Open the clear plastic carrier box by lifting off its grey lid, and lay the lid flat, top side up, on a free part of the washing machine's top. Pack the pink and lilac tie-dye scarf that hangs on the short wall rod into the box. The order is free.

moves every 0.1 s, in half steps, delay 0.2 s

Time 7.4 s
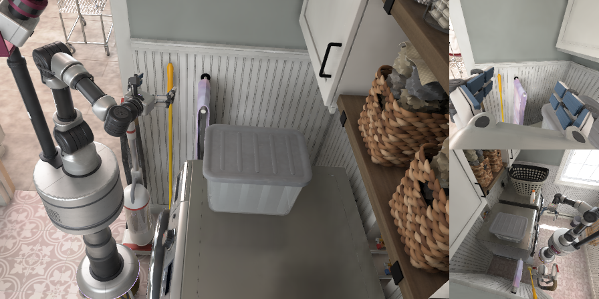C545 R454698525535512593592514464120e372674518

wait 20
R500500500500500500460
R503504500497500500460
R507512501492500500460
R514522500483502498460
R520530499476504496460
R524540501469504495460
R528546502464504494461
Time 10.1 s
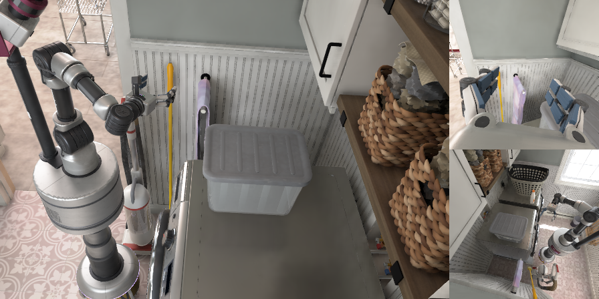C545 R457702525536522591592509461092e372674518

R530550501463504493500
R530550501462504494500
R530550501464504494500
R533552500463504493500
R534554499463504493500
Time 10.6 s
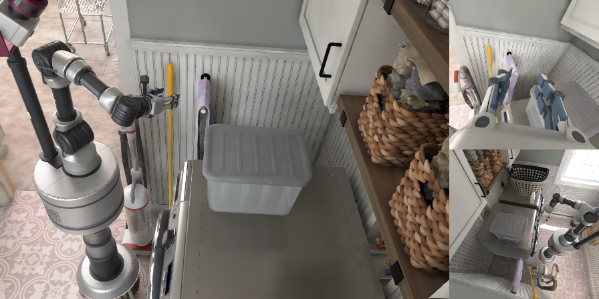C545 R464713525540545580591492459053e371674519

R534554499463504493500
R532554498463504493500
R532552495463504493500
R532552495462504491500
R531552496463504490500
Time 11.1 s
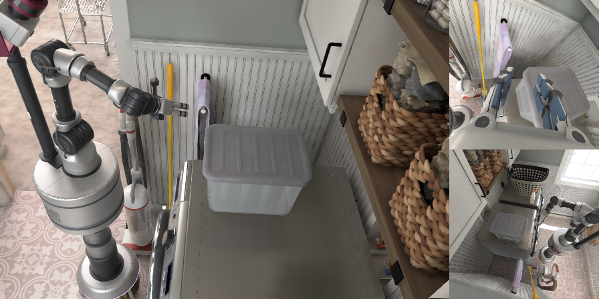C545 R473727525546565560588473462053e370674520

R530552498464504491500
R527550498464504491500
R525550499464504491500
R523548499464504488500
R523548496464504486500
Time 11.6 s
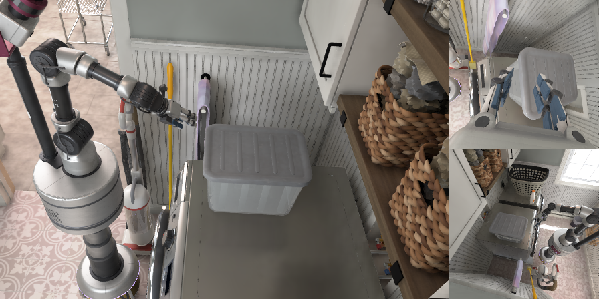C545 R481741524553577535584454472053e369674521

R522548494464504486500
R525550491467504485500
R528552488468502484500
R528550488471498484500
R525544491477496487500
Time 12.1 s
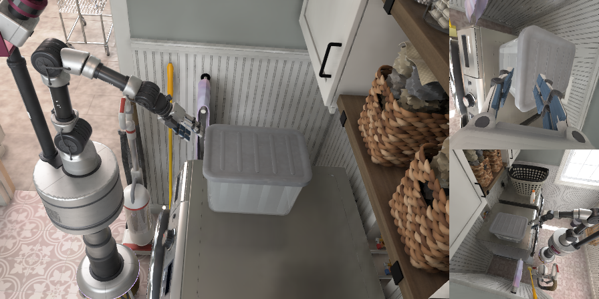C545 R487753522564576509577437487053e371674521

R518532495486496492500
R510522498491496495500
R506510500
hold
hold
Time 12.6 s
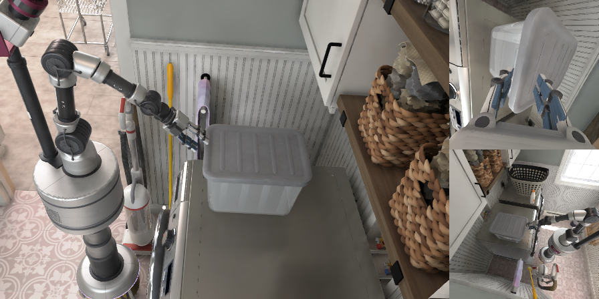C545 R493762521571570500570429500053e377674521

hold
hold
hold
hold
hold
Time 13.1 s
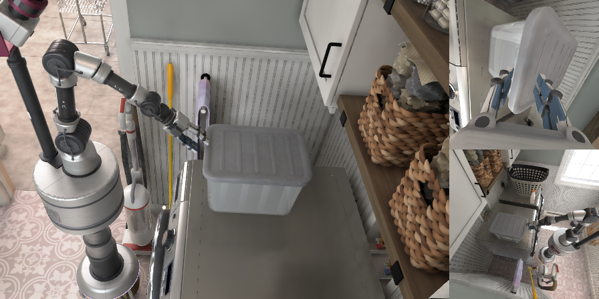C545 R493762521571570500570429500053e377674521

hold
hold
hold
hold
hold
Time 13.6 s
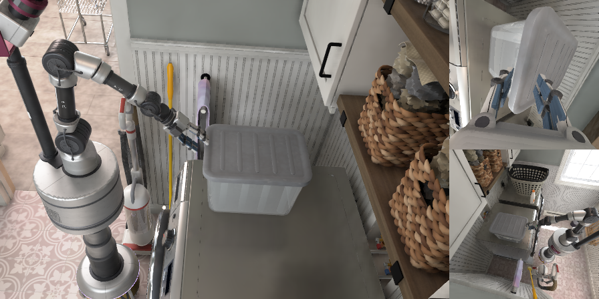C545 R493762521571571500571429500053e377674521

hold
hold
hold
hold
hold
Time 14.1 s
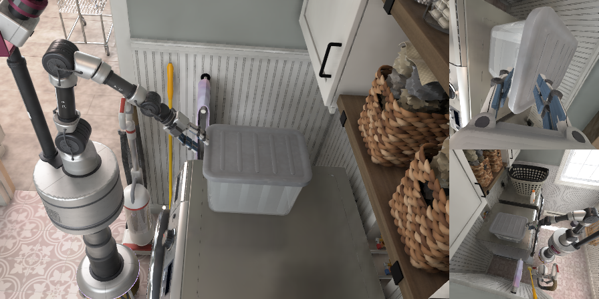C545 R493762521571571500571429500053e377674521

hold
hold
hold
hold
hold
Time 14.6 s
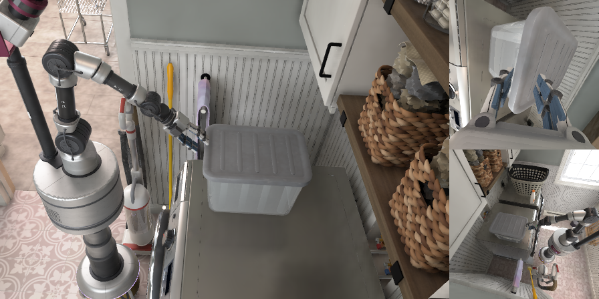C545 R493762521571571500571429500053e377674521

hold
R506508500
R513518501
R521530501
R527536501
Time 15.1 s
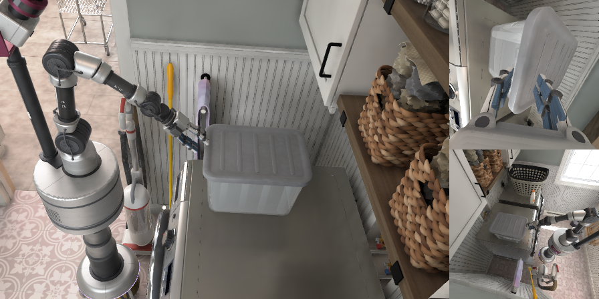C545 R493763521571571500571429500053e379675521

R523534499
R514524500
R506510500
hold
R500500500
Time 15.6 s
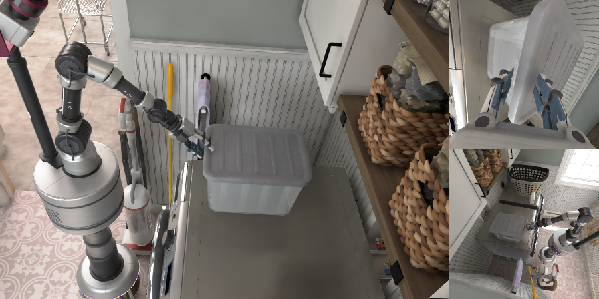C545 R499771521571571500571429500053e388676521

hold
hold
hold
R501504501
R504508501
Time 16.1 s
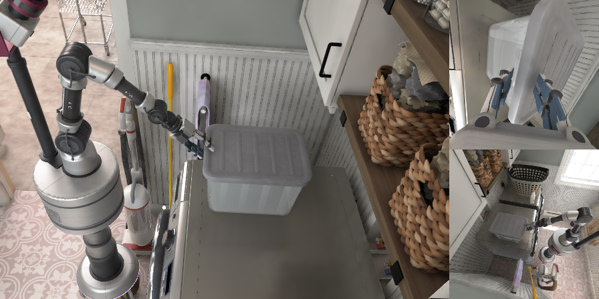C545 R499771521571571500571429500053e388676521

R506510500
R507508498
R504508498
R506510500
R506510500500500500500
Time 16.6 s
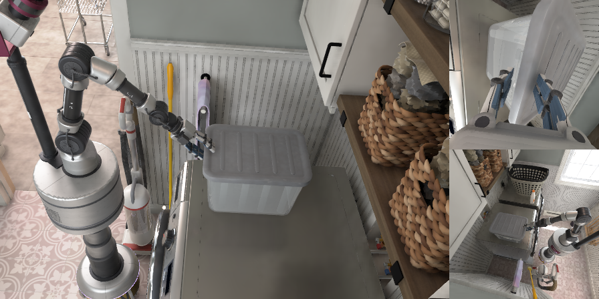C545 R500773521571571500571429500053e390677521

R500500500
R499500501
hold
hold
hold
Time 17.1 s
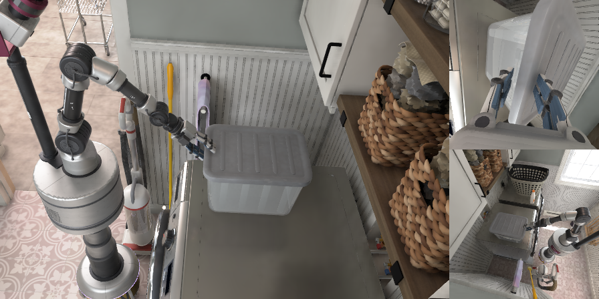C545 R500773521571570500570429500053e390677521

hold
R486500500
R475500501
R477500501
R492500500500500500474
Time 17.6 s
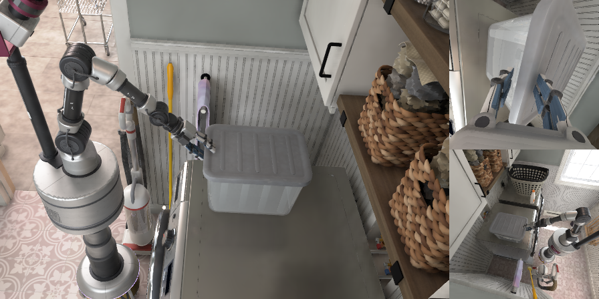C545 R498773521571570500570429500053e388676521

R506496500
R510492501
R507494501
hold
hold
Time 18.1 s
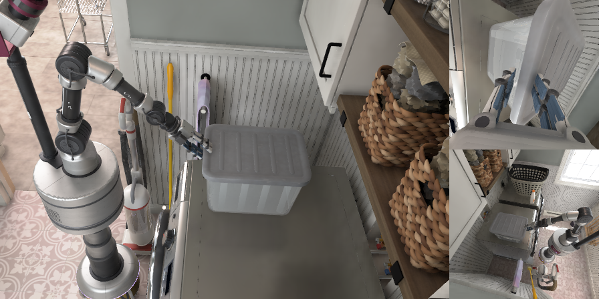C545 R498771521571570500570429500036e387676521

R500494500500500500490
R500486500500500500490
R500472500
R500462500500498497500
R501464499501498490500
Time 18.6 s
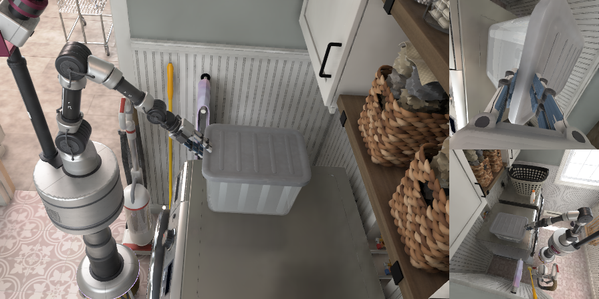C545 R498770521570571500571430499034e386676521

R501474499501500484500
R501488499500500489500
hold
hold
hold
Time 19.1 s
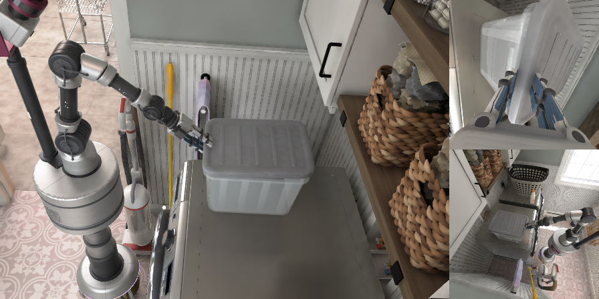C545 R498763521575566500566425500034e382675521

R499498501500500497500
R499498501
hold
hold
hold
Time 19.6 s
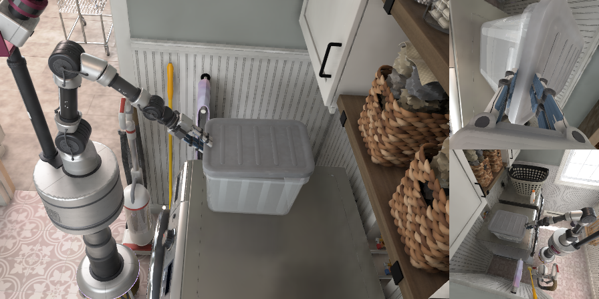C545 R498763521575566500566425500034e382675521

hold
hold
hold
hold
hold
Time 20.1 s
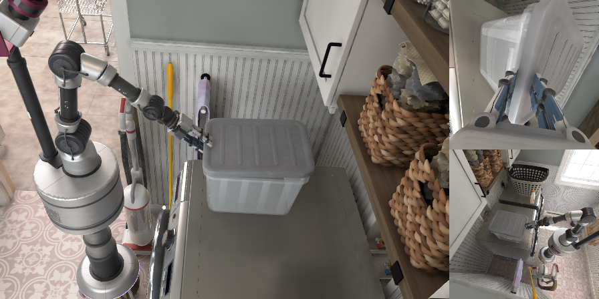C545 R498763521575566500566425500034e382675521

hold
hold
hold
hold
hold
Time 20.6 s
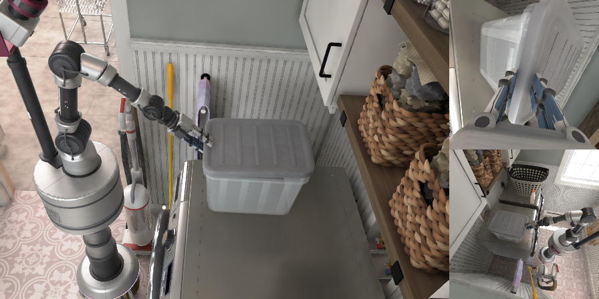C545 R498763521575566500566425500034e382675521

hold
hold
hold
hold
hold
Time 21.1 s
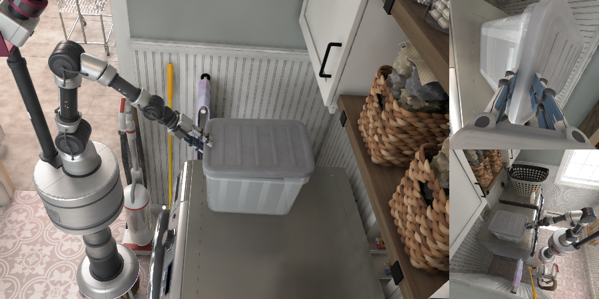C545 R498763521575566500566425500034e382675521

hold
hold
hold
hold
R500498492
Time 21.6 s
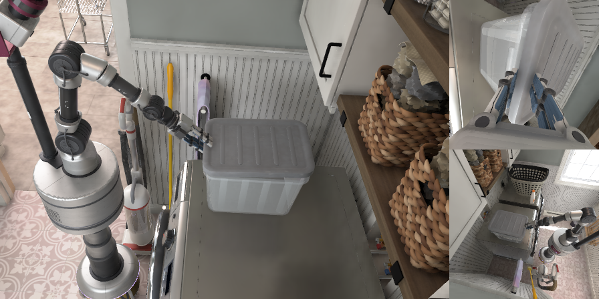C545 R498763521575566500566425500034e382675521

R498496482500500500500
R496490463
R494486445503496500500e488500492
R491480422503496500500e495492487
R493478397501496499500
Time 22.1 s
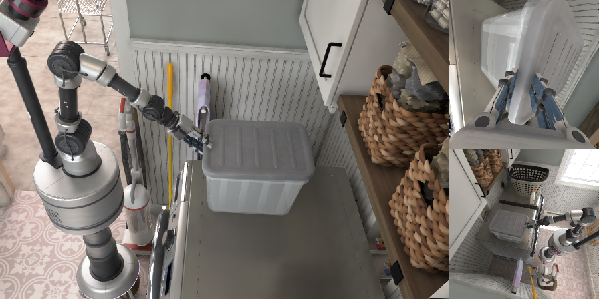C545 R497763516574567499567426500034e380676520

R492486380501496501500
R492480380
R488490393499502501500
R488496396
R491500393497500500500
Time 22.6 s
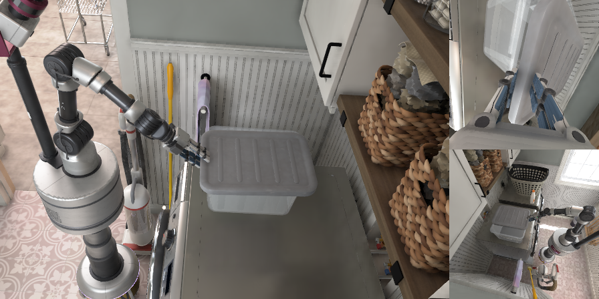C545 R495758490572569503569428501034e382675515

R491504390
R490504389
R490504391
R490502391500500497500
R491508393
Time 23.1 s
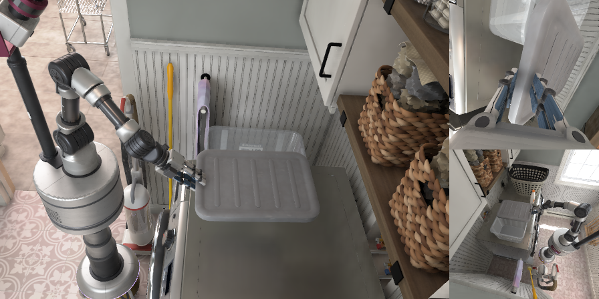C545 R492759459572570503570428502034e389678504

R490524394
R491542404
R494566428
R497588451499500501500
R498604476
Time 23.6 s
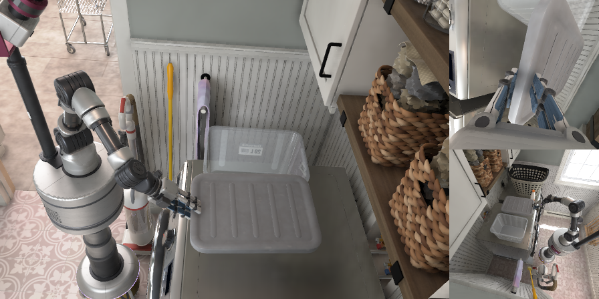C545 R490765435572569504569428502034e397686487

R500608492
R499610501500502500500
R499610501
R499610501499500501500
R501606501500500503500
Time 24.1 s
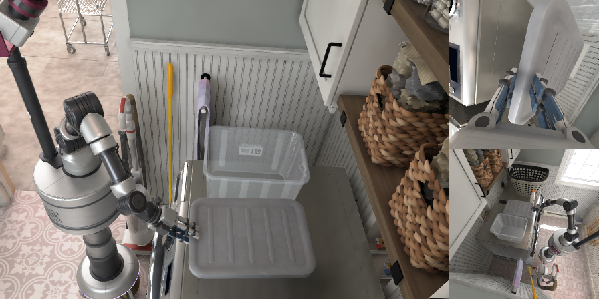C545 R489793430571570504570429502034e405696475

R500598503500500503500
R500586503500500503500
R500566500
R500550500
R500538500
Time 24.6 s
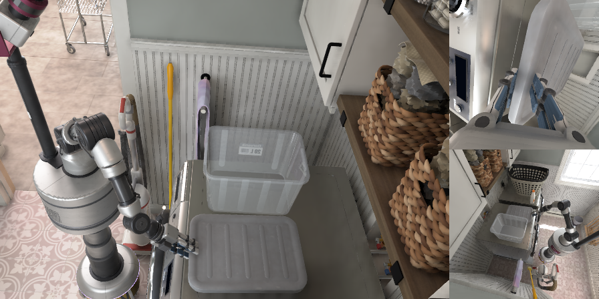C545 R490818430569572504572431502034e413709467

R500530500
R500524500
R500520500
hold
R500502500
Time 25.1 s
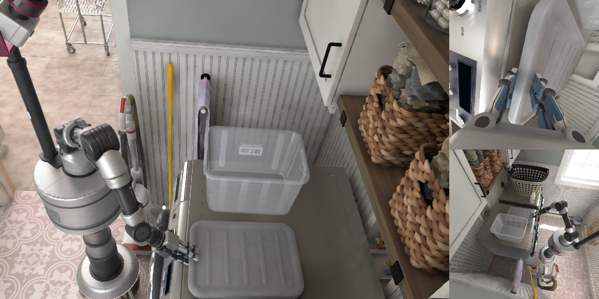C545 R490828430569572504572431503034e416714464

hold
hold
R500498500500500500523
R503496500
R503492500
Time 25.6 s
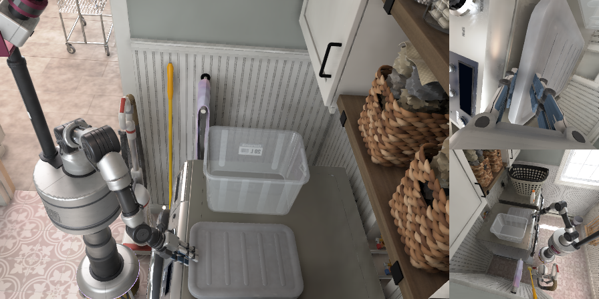C545 R490828430569572504572431502035e416714464

R500490500
R493490499
R486490498
R479486499
R475482501
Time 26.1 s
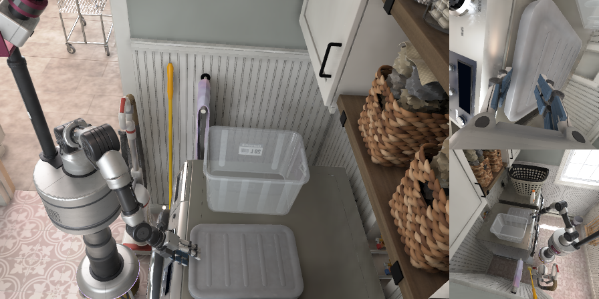C545 R489826430569572504572431502057e415712464

R480486501
hold
hold
hold
hold
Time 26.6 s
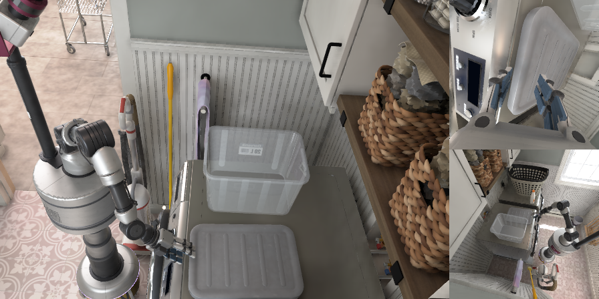C545 R485823430569572504572431502057e412710465

hold
hold
hold
hold
hold
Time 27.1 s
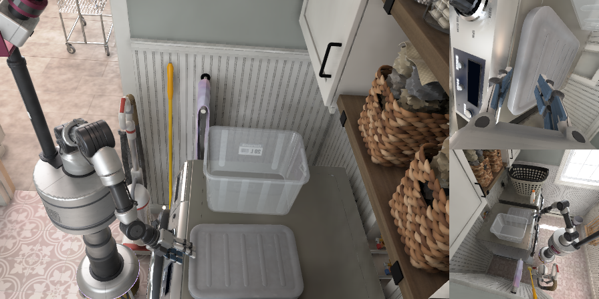C545 R485824430569572504572431502057e412710465

hold
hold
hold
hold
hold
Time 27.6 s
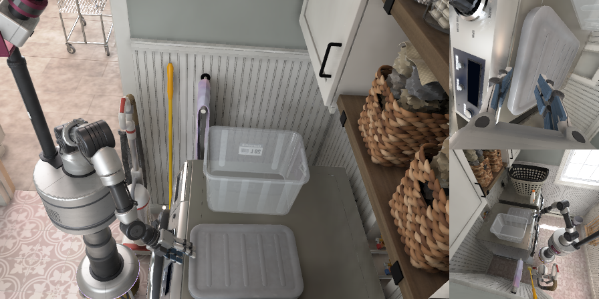C545 R485824430569572504572431502057e412710465

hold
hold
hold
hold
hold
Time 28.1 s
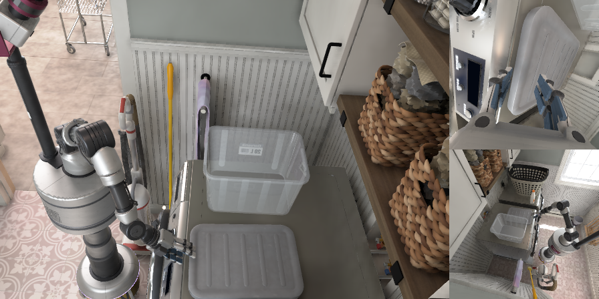C545 R485824430569572504572431502057e412710465

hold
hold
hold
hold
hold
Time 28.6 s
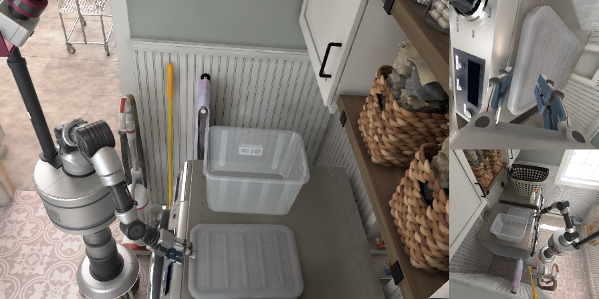C545 R485824430569572504572431502057e412710465

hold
R494490503
R488480510501500501540
R483472533503500506540
R482472557507500510540
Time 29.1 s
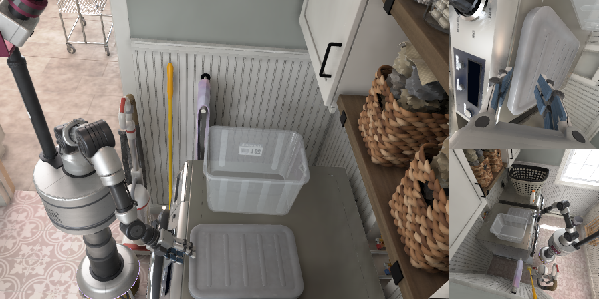C545 R484822431569573504573431502058e411708466

R488480585510500515540
R495492602513500521536
R496498612515502522500
R494498615515502522500
R492498613512502522500
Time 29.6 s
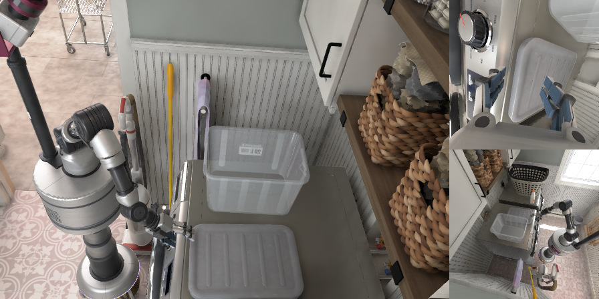C545 R481817450559580510580441497092e411698478

R491498612509502520500
R494498615510502518500
R494500615510500518500
R493502612509500517500
R495500611509500517500
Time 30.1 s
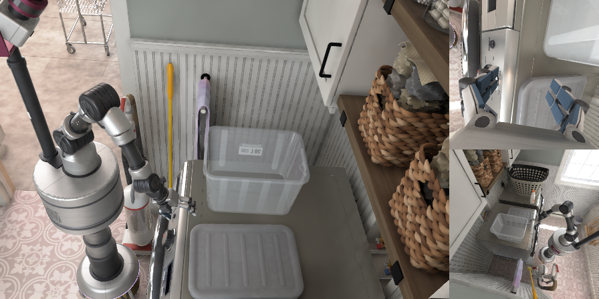C545 R479817480544588516590457489107e413691494

R495500613512502517500
R495500613510502515500
R495502613510502515500
R496502612512500514500
R498504613512500514500
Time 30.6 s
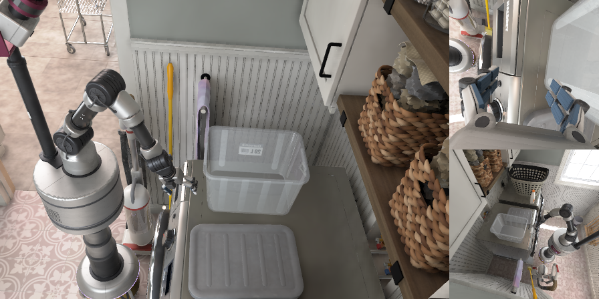C545 R477817509531592523595471485107e416689508

R499504612512500514500
R501506613512500511500
R503508613513500510500
R506510610513498507500
R509514610514498505500
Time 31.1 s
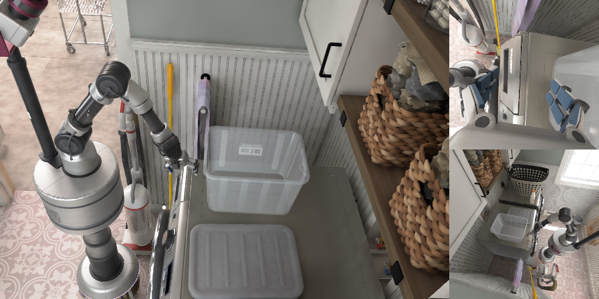C545 R477819539521593531597484483107e420690521

R513520611514498502500
R519524608514500500500
R523530607516500498500
R526540601516502498500
R528550595514504500500
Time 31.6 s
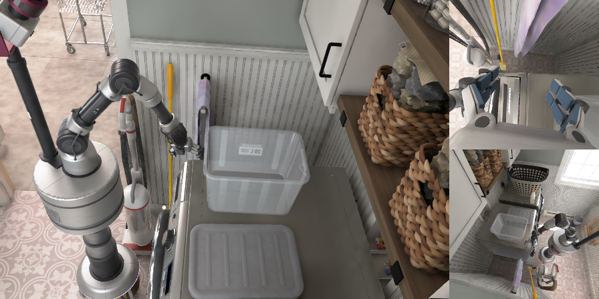C545 R479824568517589541598490482107e427697534

R531560590513506501500
R534570581513508504500
R533578573513510504500
R529576557510510504500
R523568546510508504500
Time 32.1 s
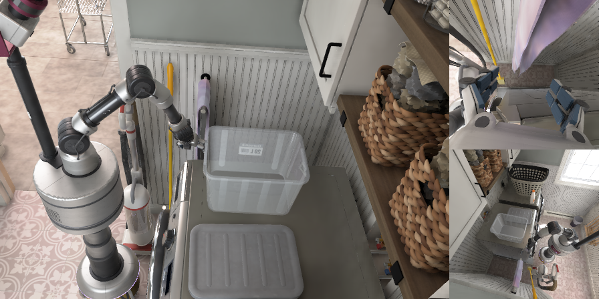C545 R486839591517585550597494477107e439715547

R518550531507506504500
R512532517504504501500
R507514504
R503504500501502499500
hold
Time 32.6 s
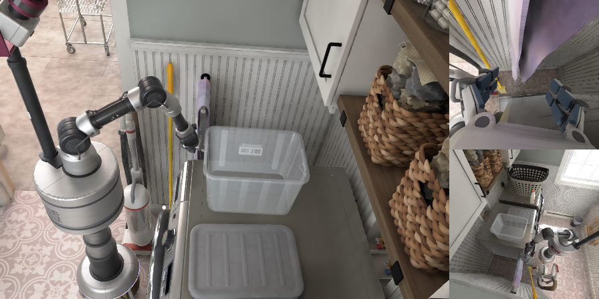C545 R490852601516583554596499472107e444727552

hold
hold
hold
hold
hold
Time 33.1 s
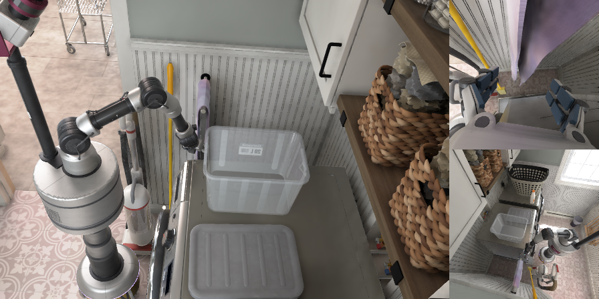C545 R490853601517582554596499471107e444727551

hold
hold
hold
hold
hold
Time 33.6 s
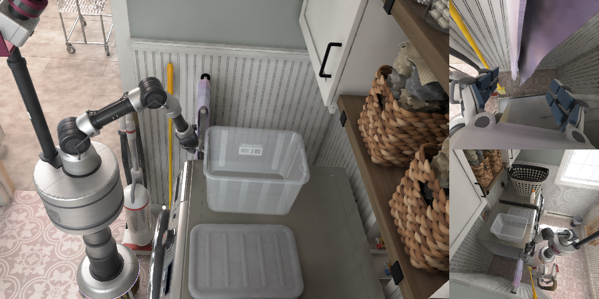C545 R490853601517582554596499471107e444727551

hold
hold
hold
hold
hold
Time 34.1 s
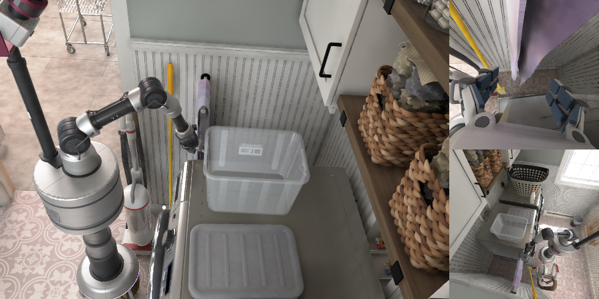C545 R490853601517582554596499471107e444727551

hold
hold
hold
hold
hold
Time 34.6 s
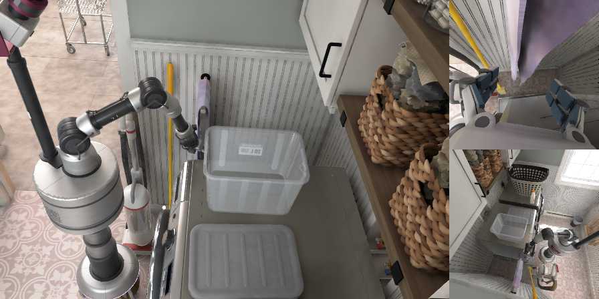C545 R490853601517582554596499471107e444727551

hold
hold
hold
R502506510
R504516523
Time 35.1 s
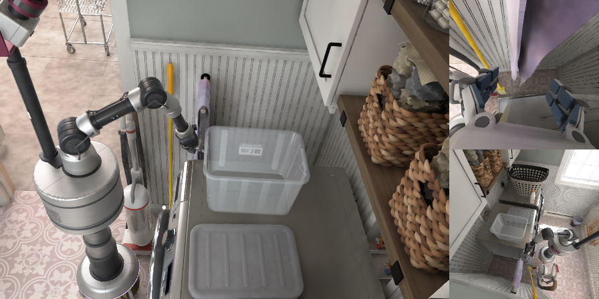C545 R490853601517582554596499471107e444727551

R505530541
R509540558
R509548566
R511550570
R511548568
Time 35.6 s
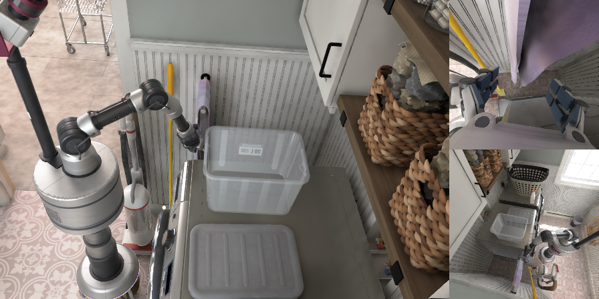C545 R492859610517582554596499471107e444737559

R509546563500500500460
R507534548500500500460
R505522532501500499460
R503508514501500499460
R502502504500500500460
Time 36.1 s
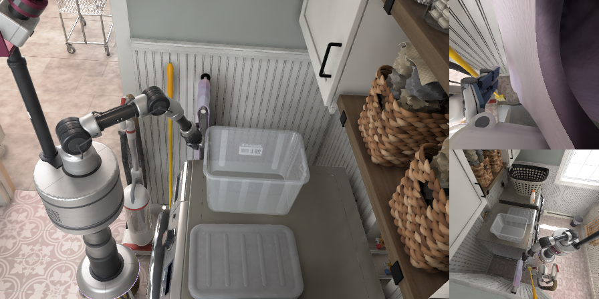C545 R494871626517583554596499471098e443751567

R500500500500500500465
R500500500500500500460
R500500500500500500490
R500500500500500500490
R500500500500500500490
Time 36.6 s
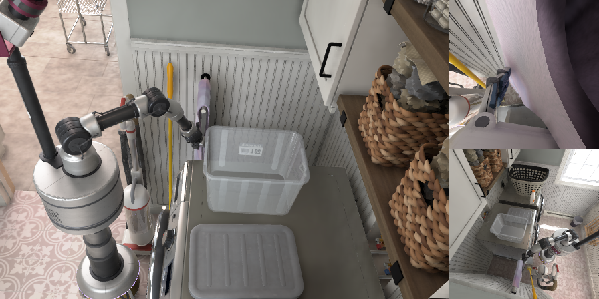C545 R494871627517582554596499471053e443751567

R500500500500500500490
R500500500500500500490
R500500500500500500490
R500500500500500500490
R500500500500500500490
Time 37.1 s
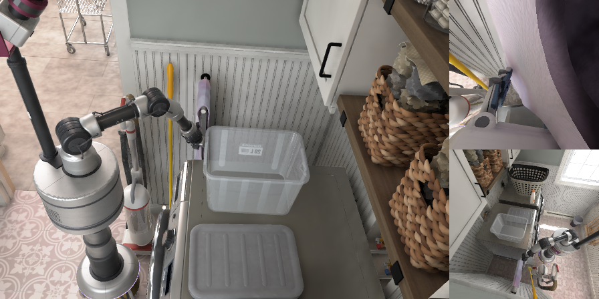C545 R494871627517582554596499471053e443751567

R500500500500500500490
R500500500500500500490
R500500500500500500490
R500500500500500500490
R500500500500500500490
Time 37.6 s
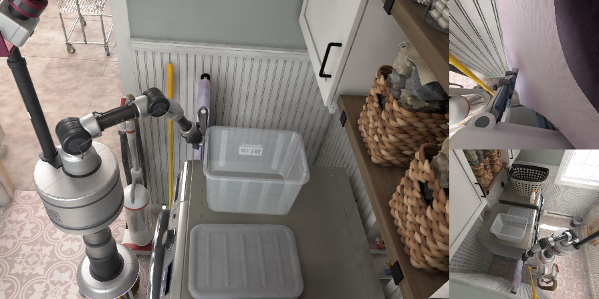C545 R494871627517582554596499471032e443751567

R500500500500500500490
R500500500500500500490
R500500500500500500492
R500500500500500500495
R500500500500500500495
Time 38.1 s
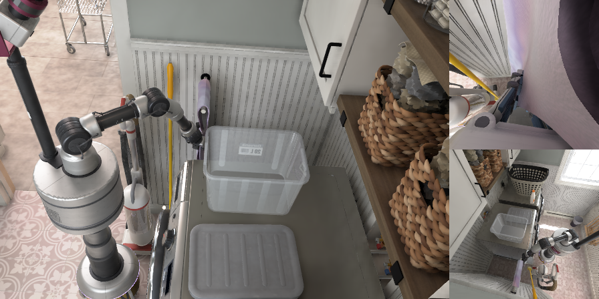C545 R494871627517582554596499471010e443751567

hold
hold
hold
hold
hold
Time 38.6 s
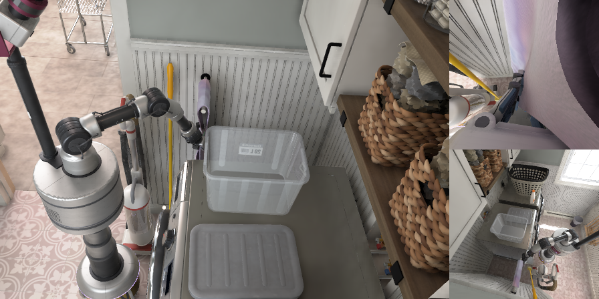C545 R494871627517582554596499471008e443751567

R498492490
R495480479
R492460459
R488446445
R485438437
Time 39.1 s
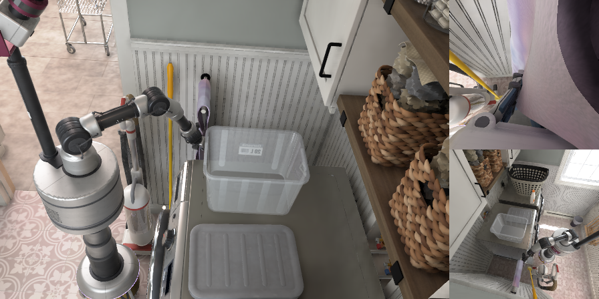C545 R494869624517582554596499471008e444746565

R484436433
R484436433
R484436433
R484434435
R485428437501500501500
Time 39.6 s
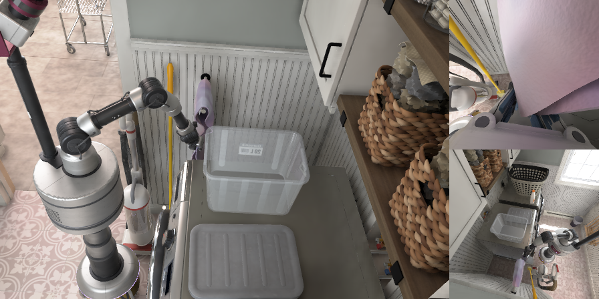C545 R490851605517582554596499471008e442726554

R487422438503502500500
R487414438504504498500
R487406441507504498500
R488400445507504498500
R491396448507506498500
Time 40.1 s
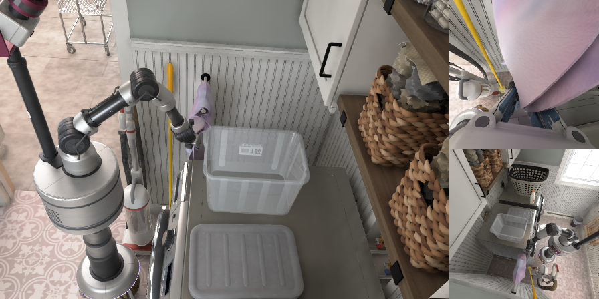C545 R486833591519581556595499469008e435707541

R491396448507506498500
R491396448508506497500
R493394446508506497500
R491394448510506498500
R491394448508508500500
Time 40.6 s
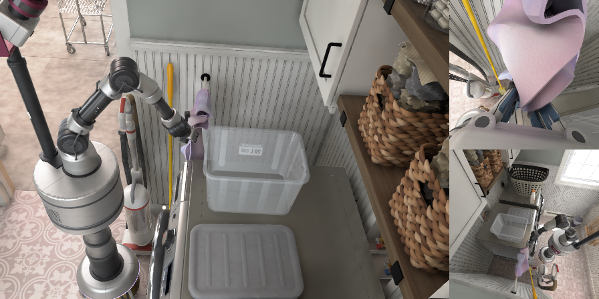C545 R484806577524577559593498464008e418690529

R493396449507508498500
R494394451508508497500
R500394453508510497500
R510392457507514496500
R517390464507518493500
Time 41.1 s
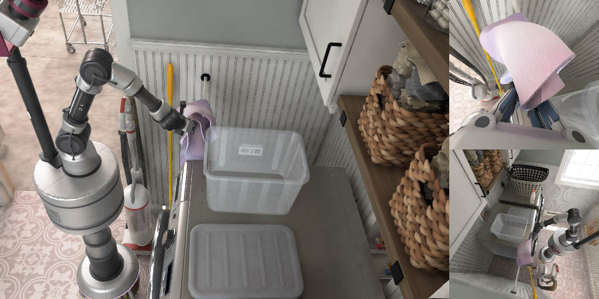C545 R482779563530572563591499458008e398679521

R520386467507520490500
R522388468507520490500
R522390468507522490500
R523390467507522490500
R522388468507522490500
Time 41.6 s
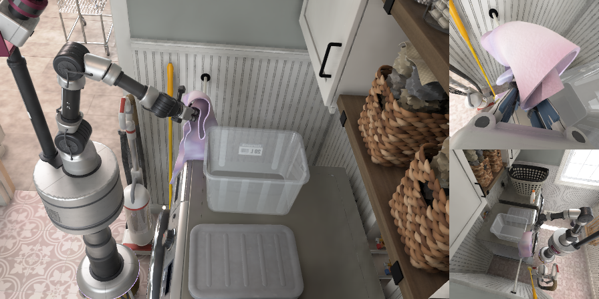C545 R486751554544566561583495445008e382675520

R522388468507522490500
R522388468508522488500
R525390468508522488500
R526390467508522488500
R525390468508522488500
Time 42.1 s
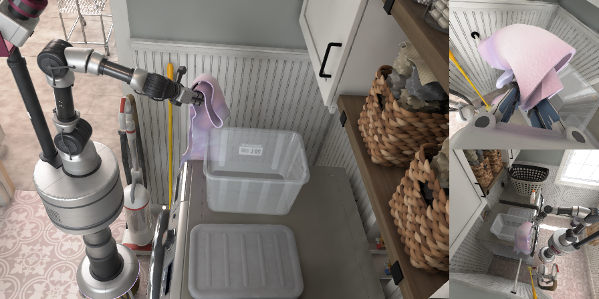C545 R492722546560559554571493430008e372674520

R525390468508522488500
R526390467510522487500
R526392467508522486500
R529394467509522484500
R532392467509522484500
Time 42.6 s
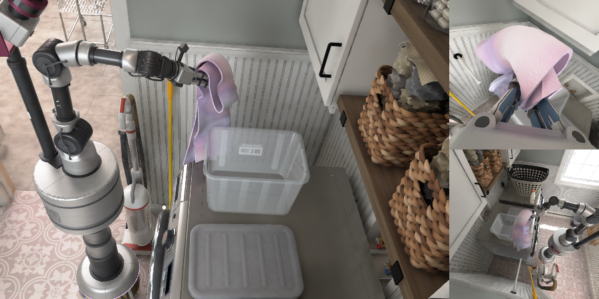C545 R499693537574549546556492417008e371674520

R537392466512522484500
R540394466511522483500
R546398466511522483500
R550398465511522480500
R554402463511524480500
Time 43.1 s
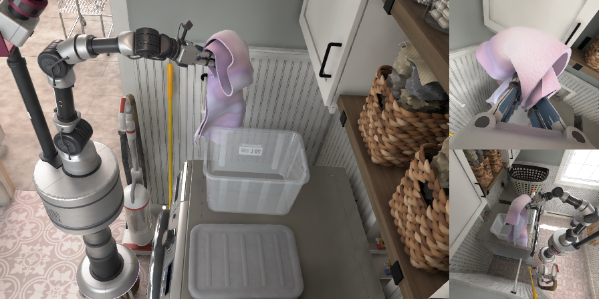C545 R508666528587535534539493408008e379675519

R556406464512522478500
R549418472511520480500
R540430475509516481500
R526452484507512484500
R515470490504508490500
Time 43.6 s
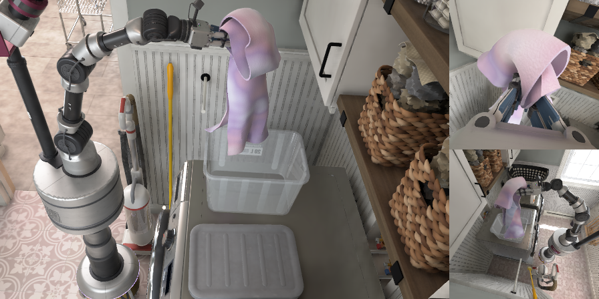C545 R521642520596519520521498402008e394678517

R504486496503504494500
hold
R499498499
hold
hold
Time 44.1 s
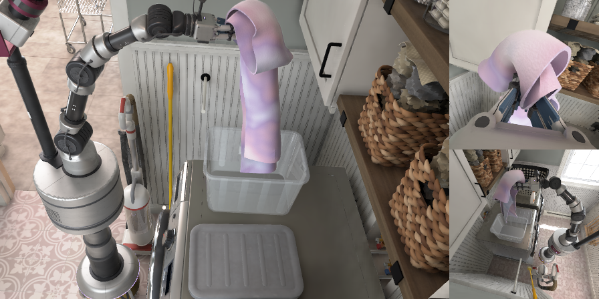C545 R524637518598513516517500401008e397679517

hold
R500498500500502497500
hold
hold
hold
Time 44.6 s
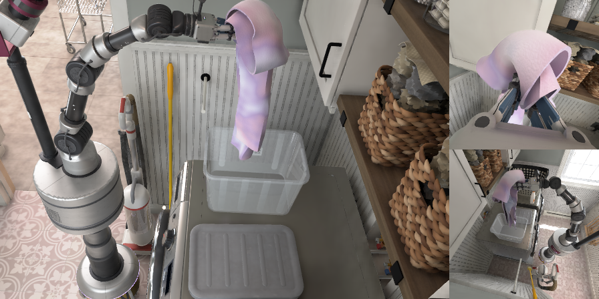C545 R524637518598513516516499401008e396679517

hold
hold
hold
hold
hold
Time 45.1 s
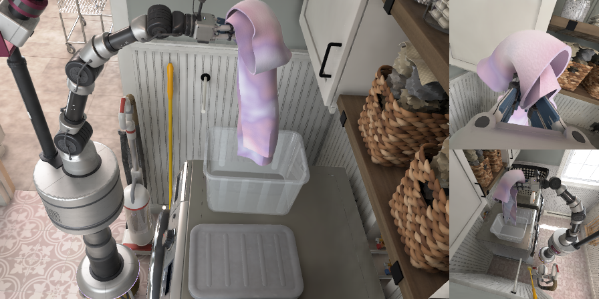C545 R524637518598513516516499401008e396678517

hold
hold
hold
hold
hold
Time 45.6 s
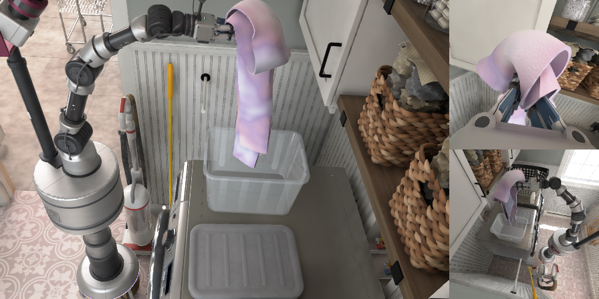C545 R524637518598513516516499401008e396678517

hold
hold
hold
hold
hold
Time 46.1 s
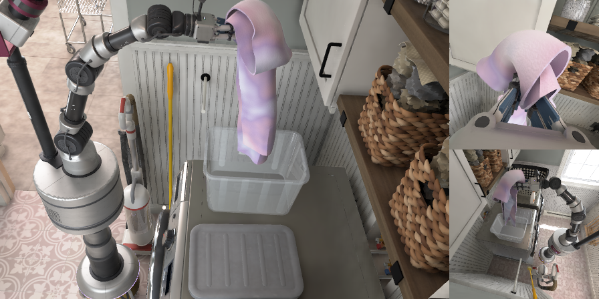C545 R524637518598513516516499401008e396678517

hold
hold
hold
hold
R502504510
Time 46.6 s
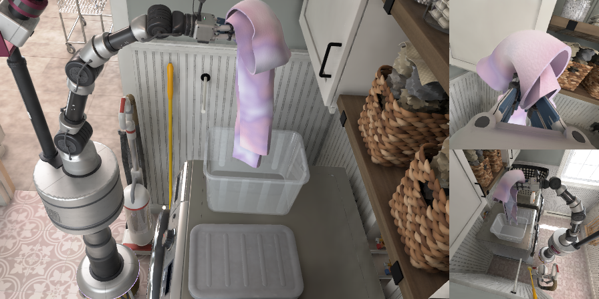C545 R524637518598513516516499401008e396678517

R505514521501502501500
R507536531500502506500
R507558531499500510500
R503584520496500519500
R500602506496500524500
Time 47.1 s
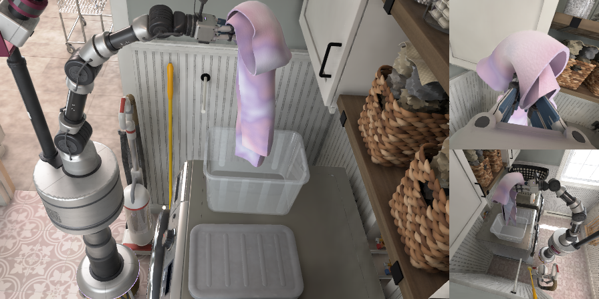C545 R525644523597517516516500401008e394678519

R499610499495500528500
R499614499497502530500
R501614499495502528500
R506612497494500527500
R513612493492498529500
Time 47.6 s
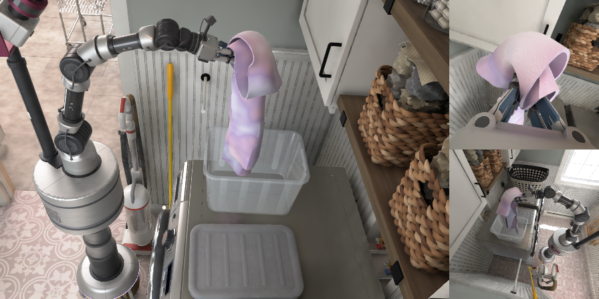C545 R525670524591538515516500401008e391677519

R520610491492496526500
R528610488491496524500
R532608486489494523500
R536604485489494520500
R539602482488494519500
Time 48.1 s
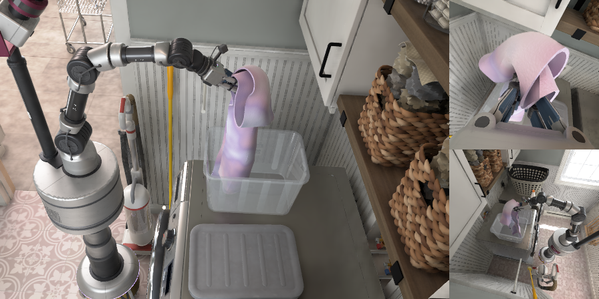C545 R531702522578561513520496402008e401680519

R538602483488494516500
R534602488489492517500
R529596492490494513500
R525592494492494512500
R521588495493496510500
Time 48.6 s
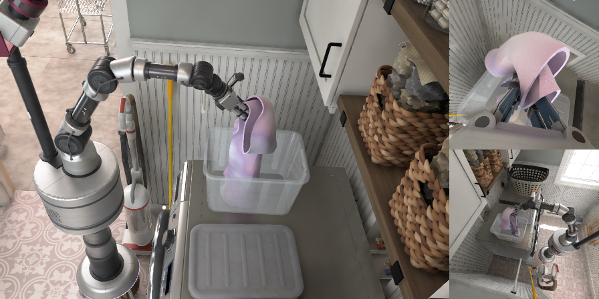C545 R540726518567573511526491404008e416688517

R520588497495496511500
R517590499495496511500
R516590501495496509500
R514590502495496509500
R514588502495498509500
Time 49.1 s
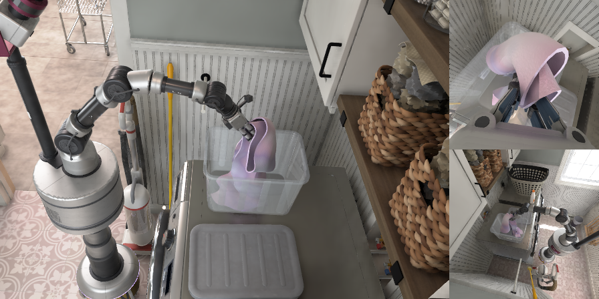C545 R545750517559580509530489405008e426696517

R516588501495498509500
R516590501495496509500
R516588501496496510500
R513590501496498510500
R513590501495498509500
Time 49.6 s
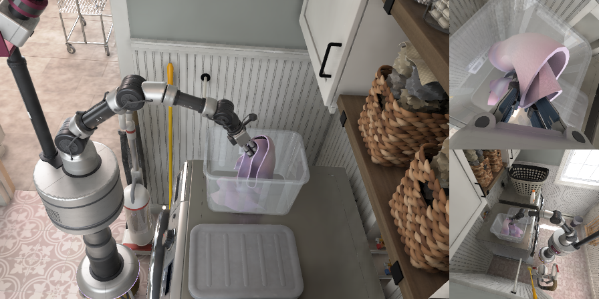C545 R550776518551586507534487407008e437706517

R514590502495496509500
R514584502496496507500
R513578501496496510540
R510560501496496507540
R507538501497498503540
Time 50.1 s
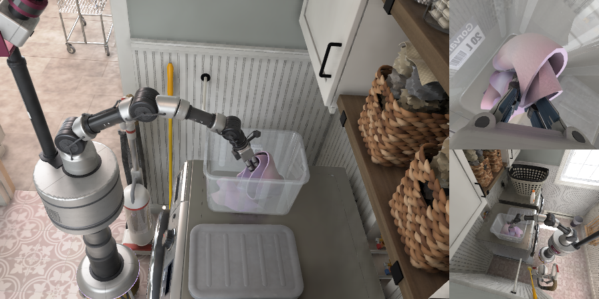C545 R554799518543590505537487408009e446720518

R503516500499500501540
R500504500500500500540
R500500500500500500540
R499500499500500500540
R500498500500500500540
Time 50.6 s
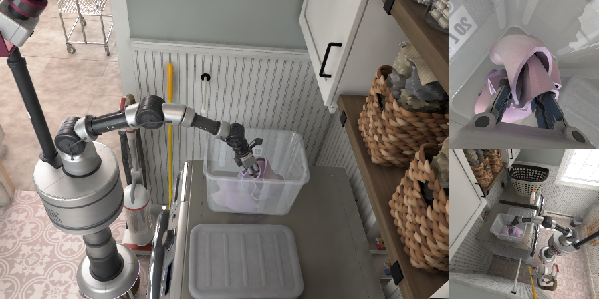C545 R554804518542591504538486408046e449724518

R500500500500500500540
R500500500500500500536
hold
hold
hold
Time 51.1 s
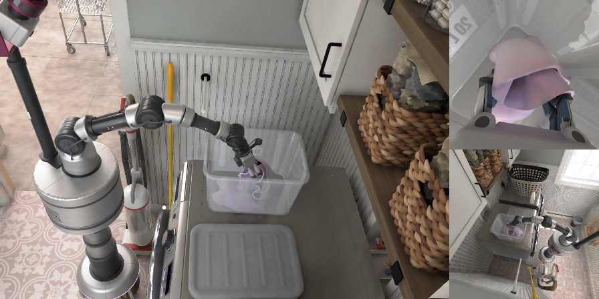C545 R554804518542591504538486409086e448724518

R497490500
R492476500
R480450501500500497500
R472428501501500496500
R466410501501500496500
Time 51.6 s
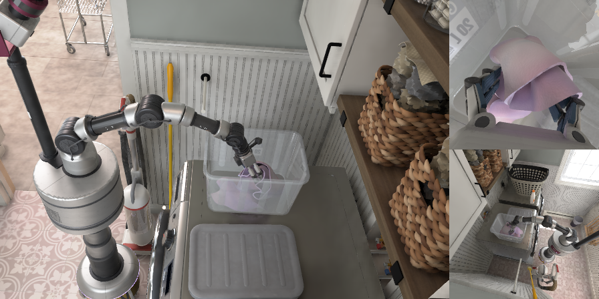C545 R553800518542591504538486408100e446720518

R463402501500498497500
R463400501500498497500
R463398501501500496500
R463402501501500496500
R463400501501500496500
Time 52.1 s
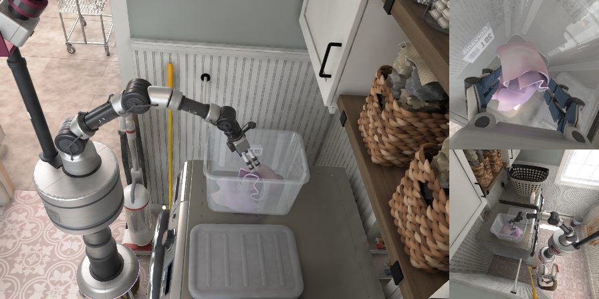C545 R544776518546589505538485409100e433702518

R466410501
R470418502500500497500
R479442502
R486466500
R496486499
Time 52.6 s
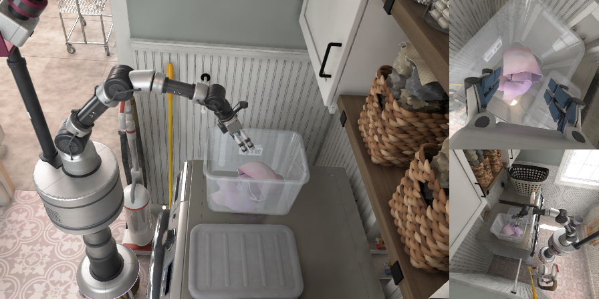C545 R535752519549587505537484409100e422692519

hold
hold
R500500500501500499500
hold
hold
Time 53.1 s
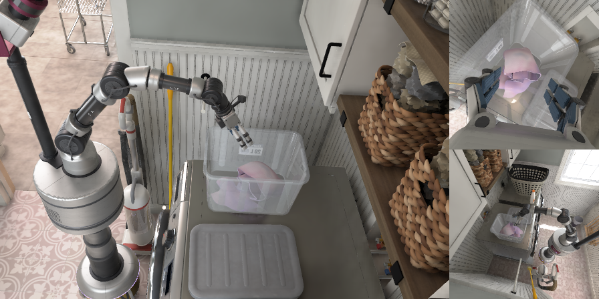C545 R534750519549587505538484409100e421691519

hold
hold
hold
hold
hold
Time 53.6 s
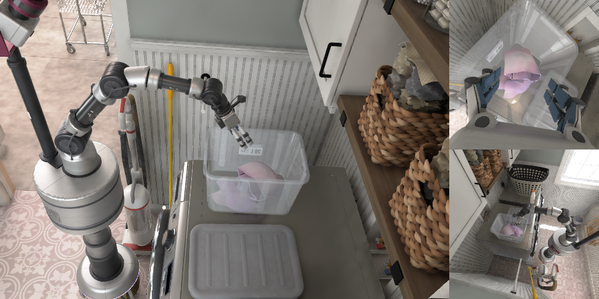C545 R534750519549587506537485409100e421691519

hold
hold
hold
hold
hold
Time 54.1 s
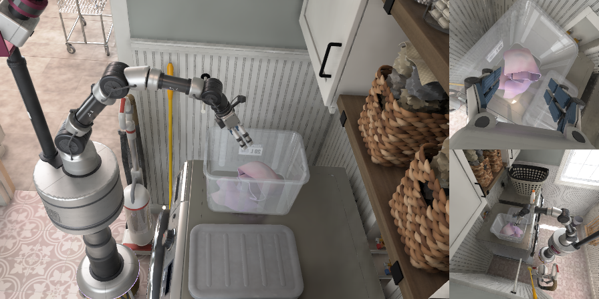C545 R534750519549587506537485409100e421691519

hold
hold
hold
hold
hold
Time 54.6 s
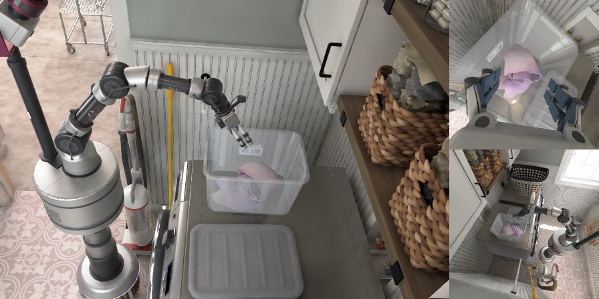C545 R534750519549587506537485409100e421691519

done
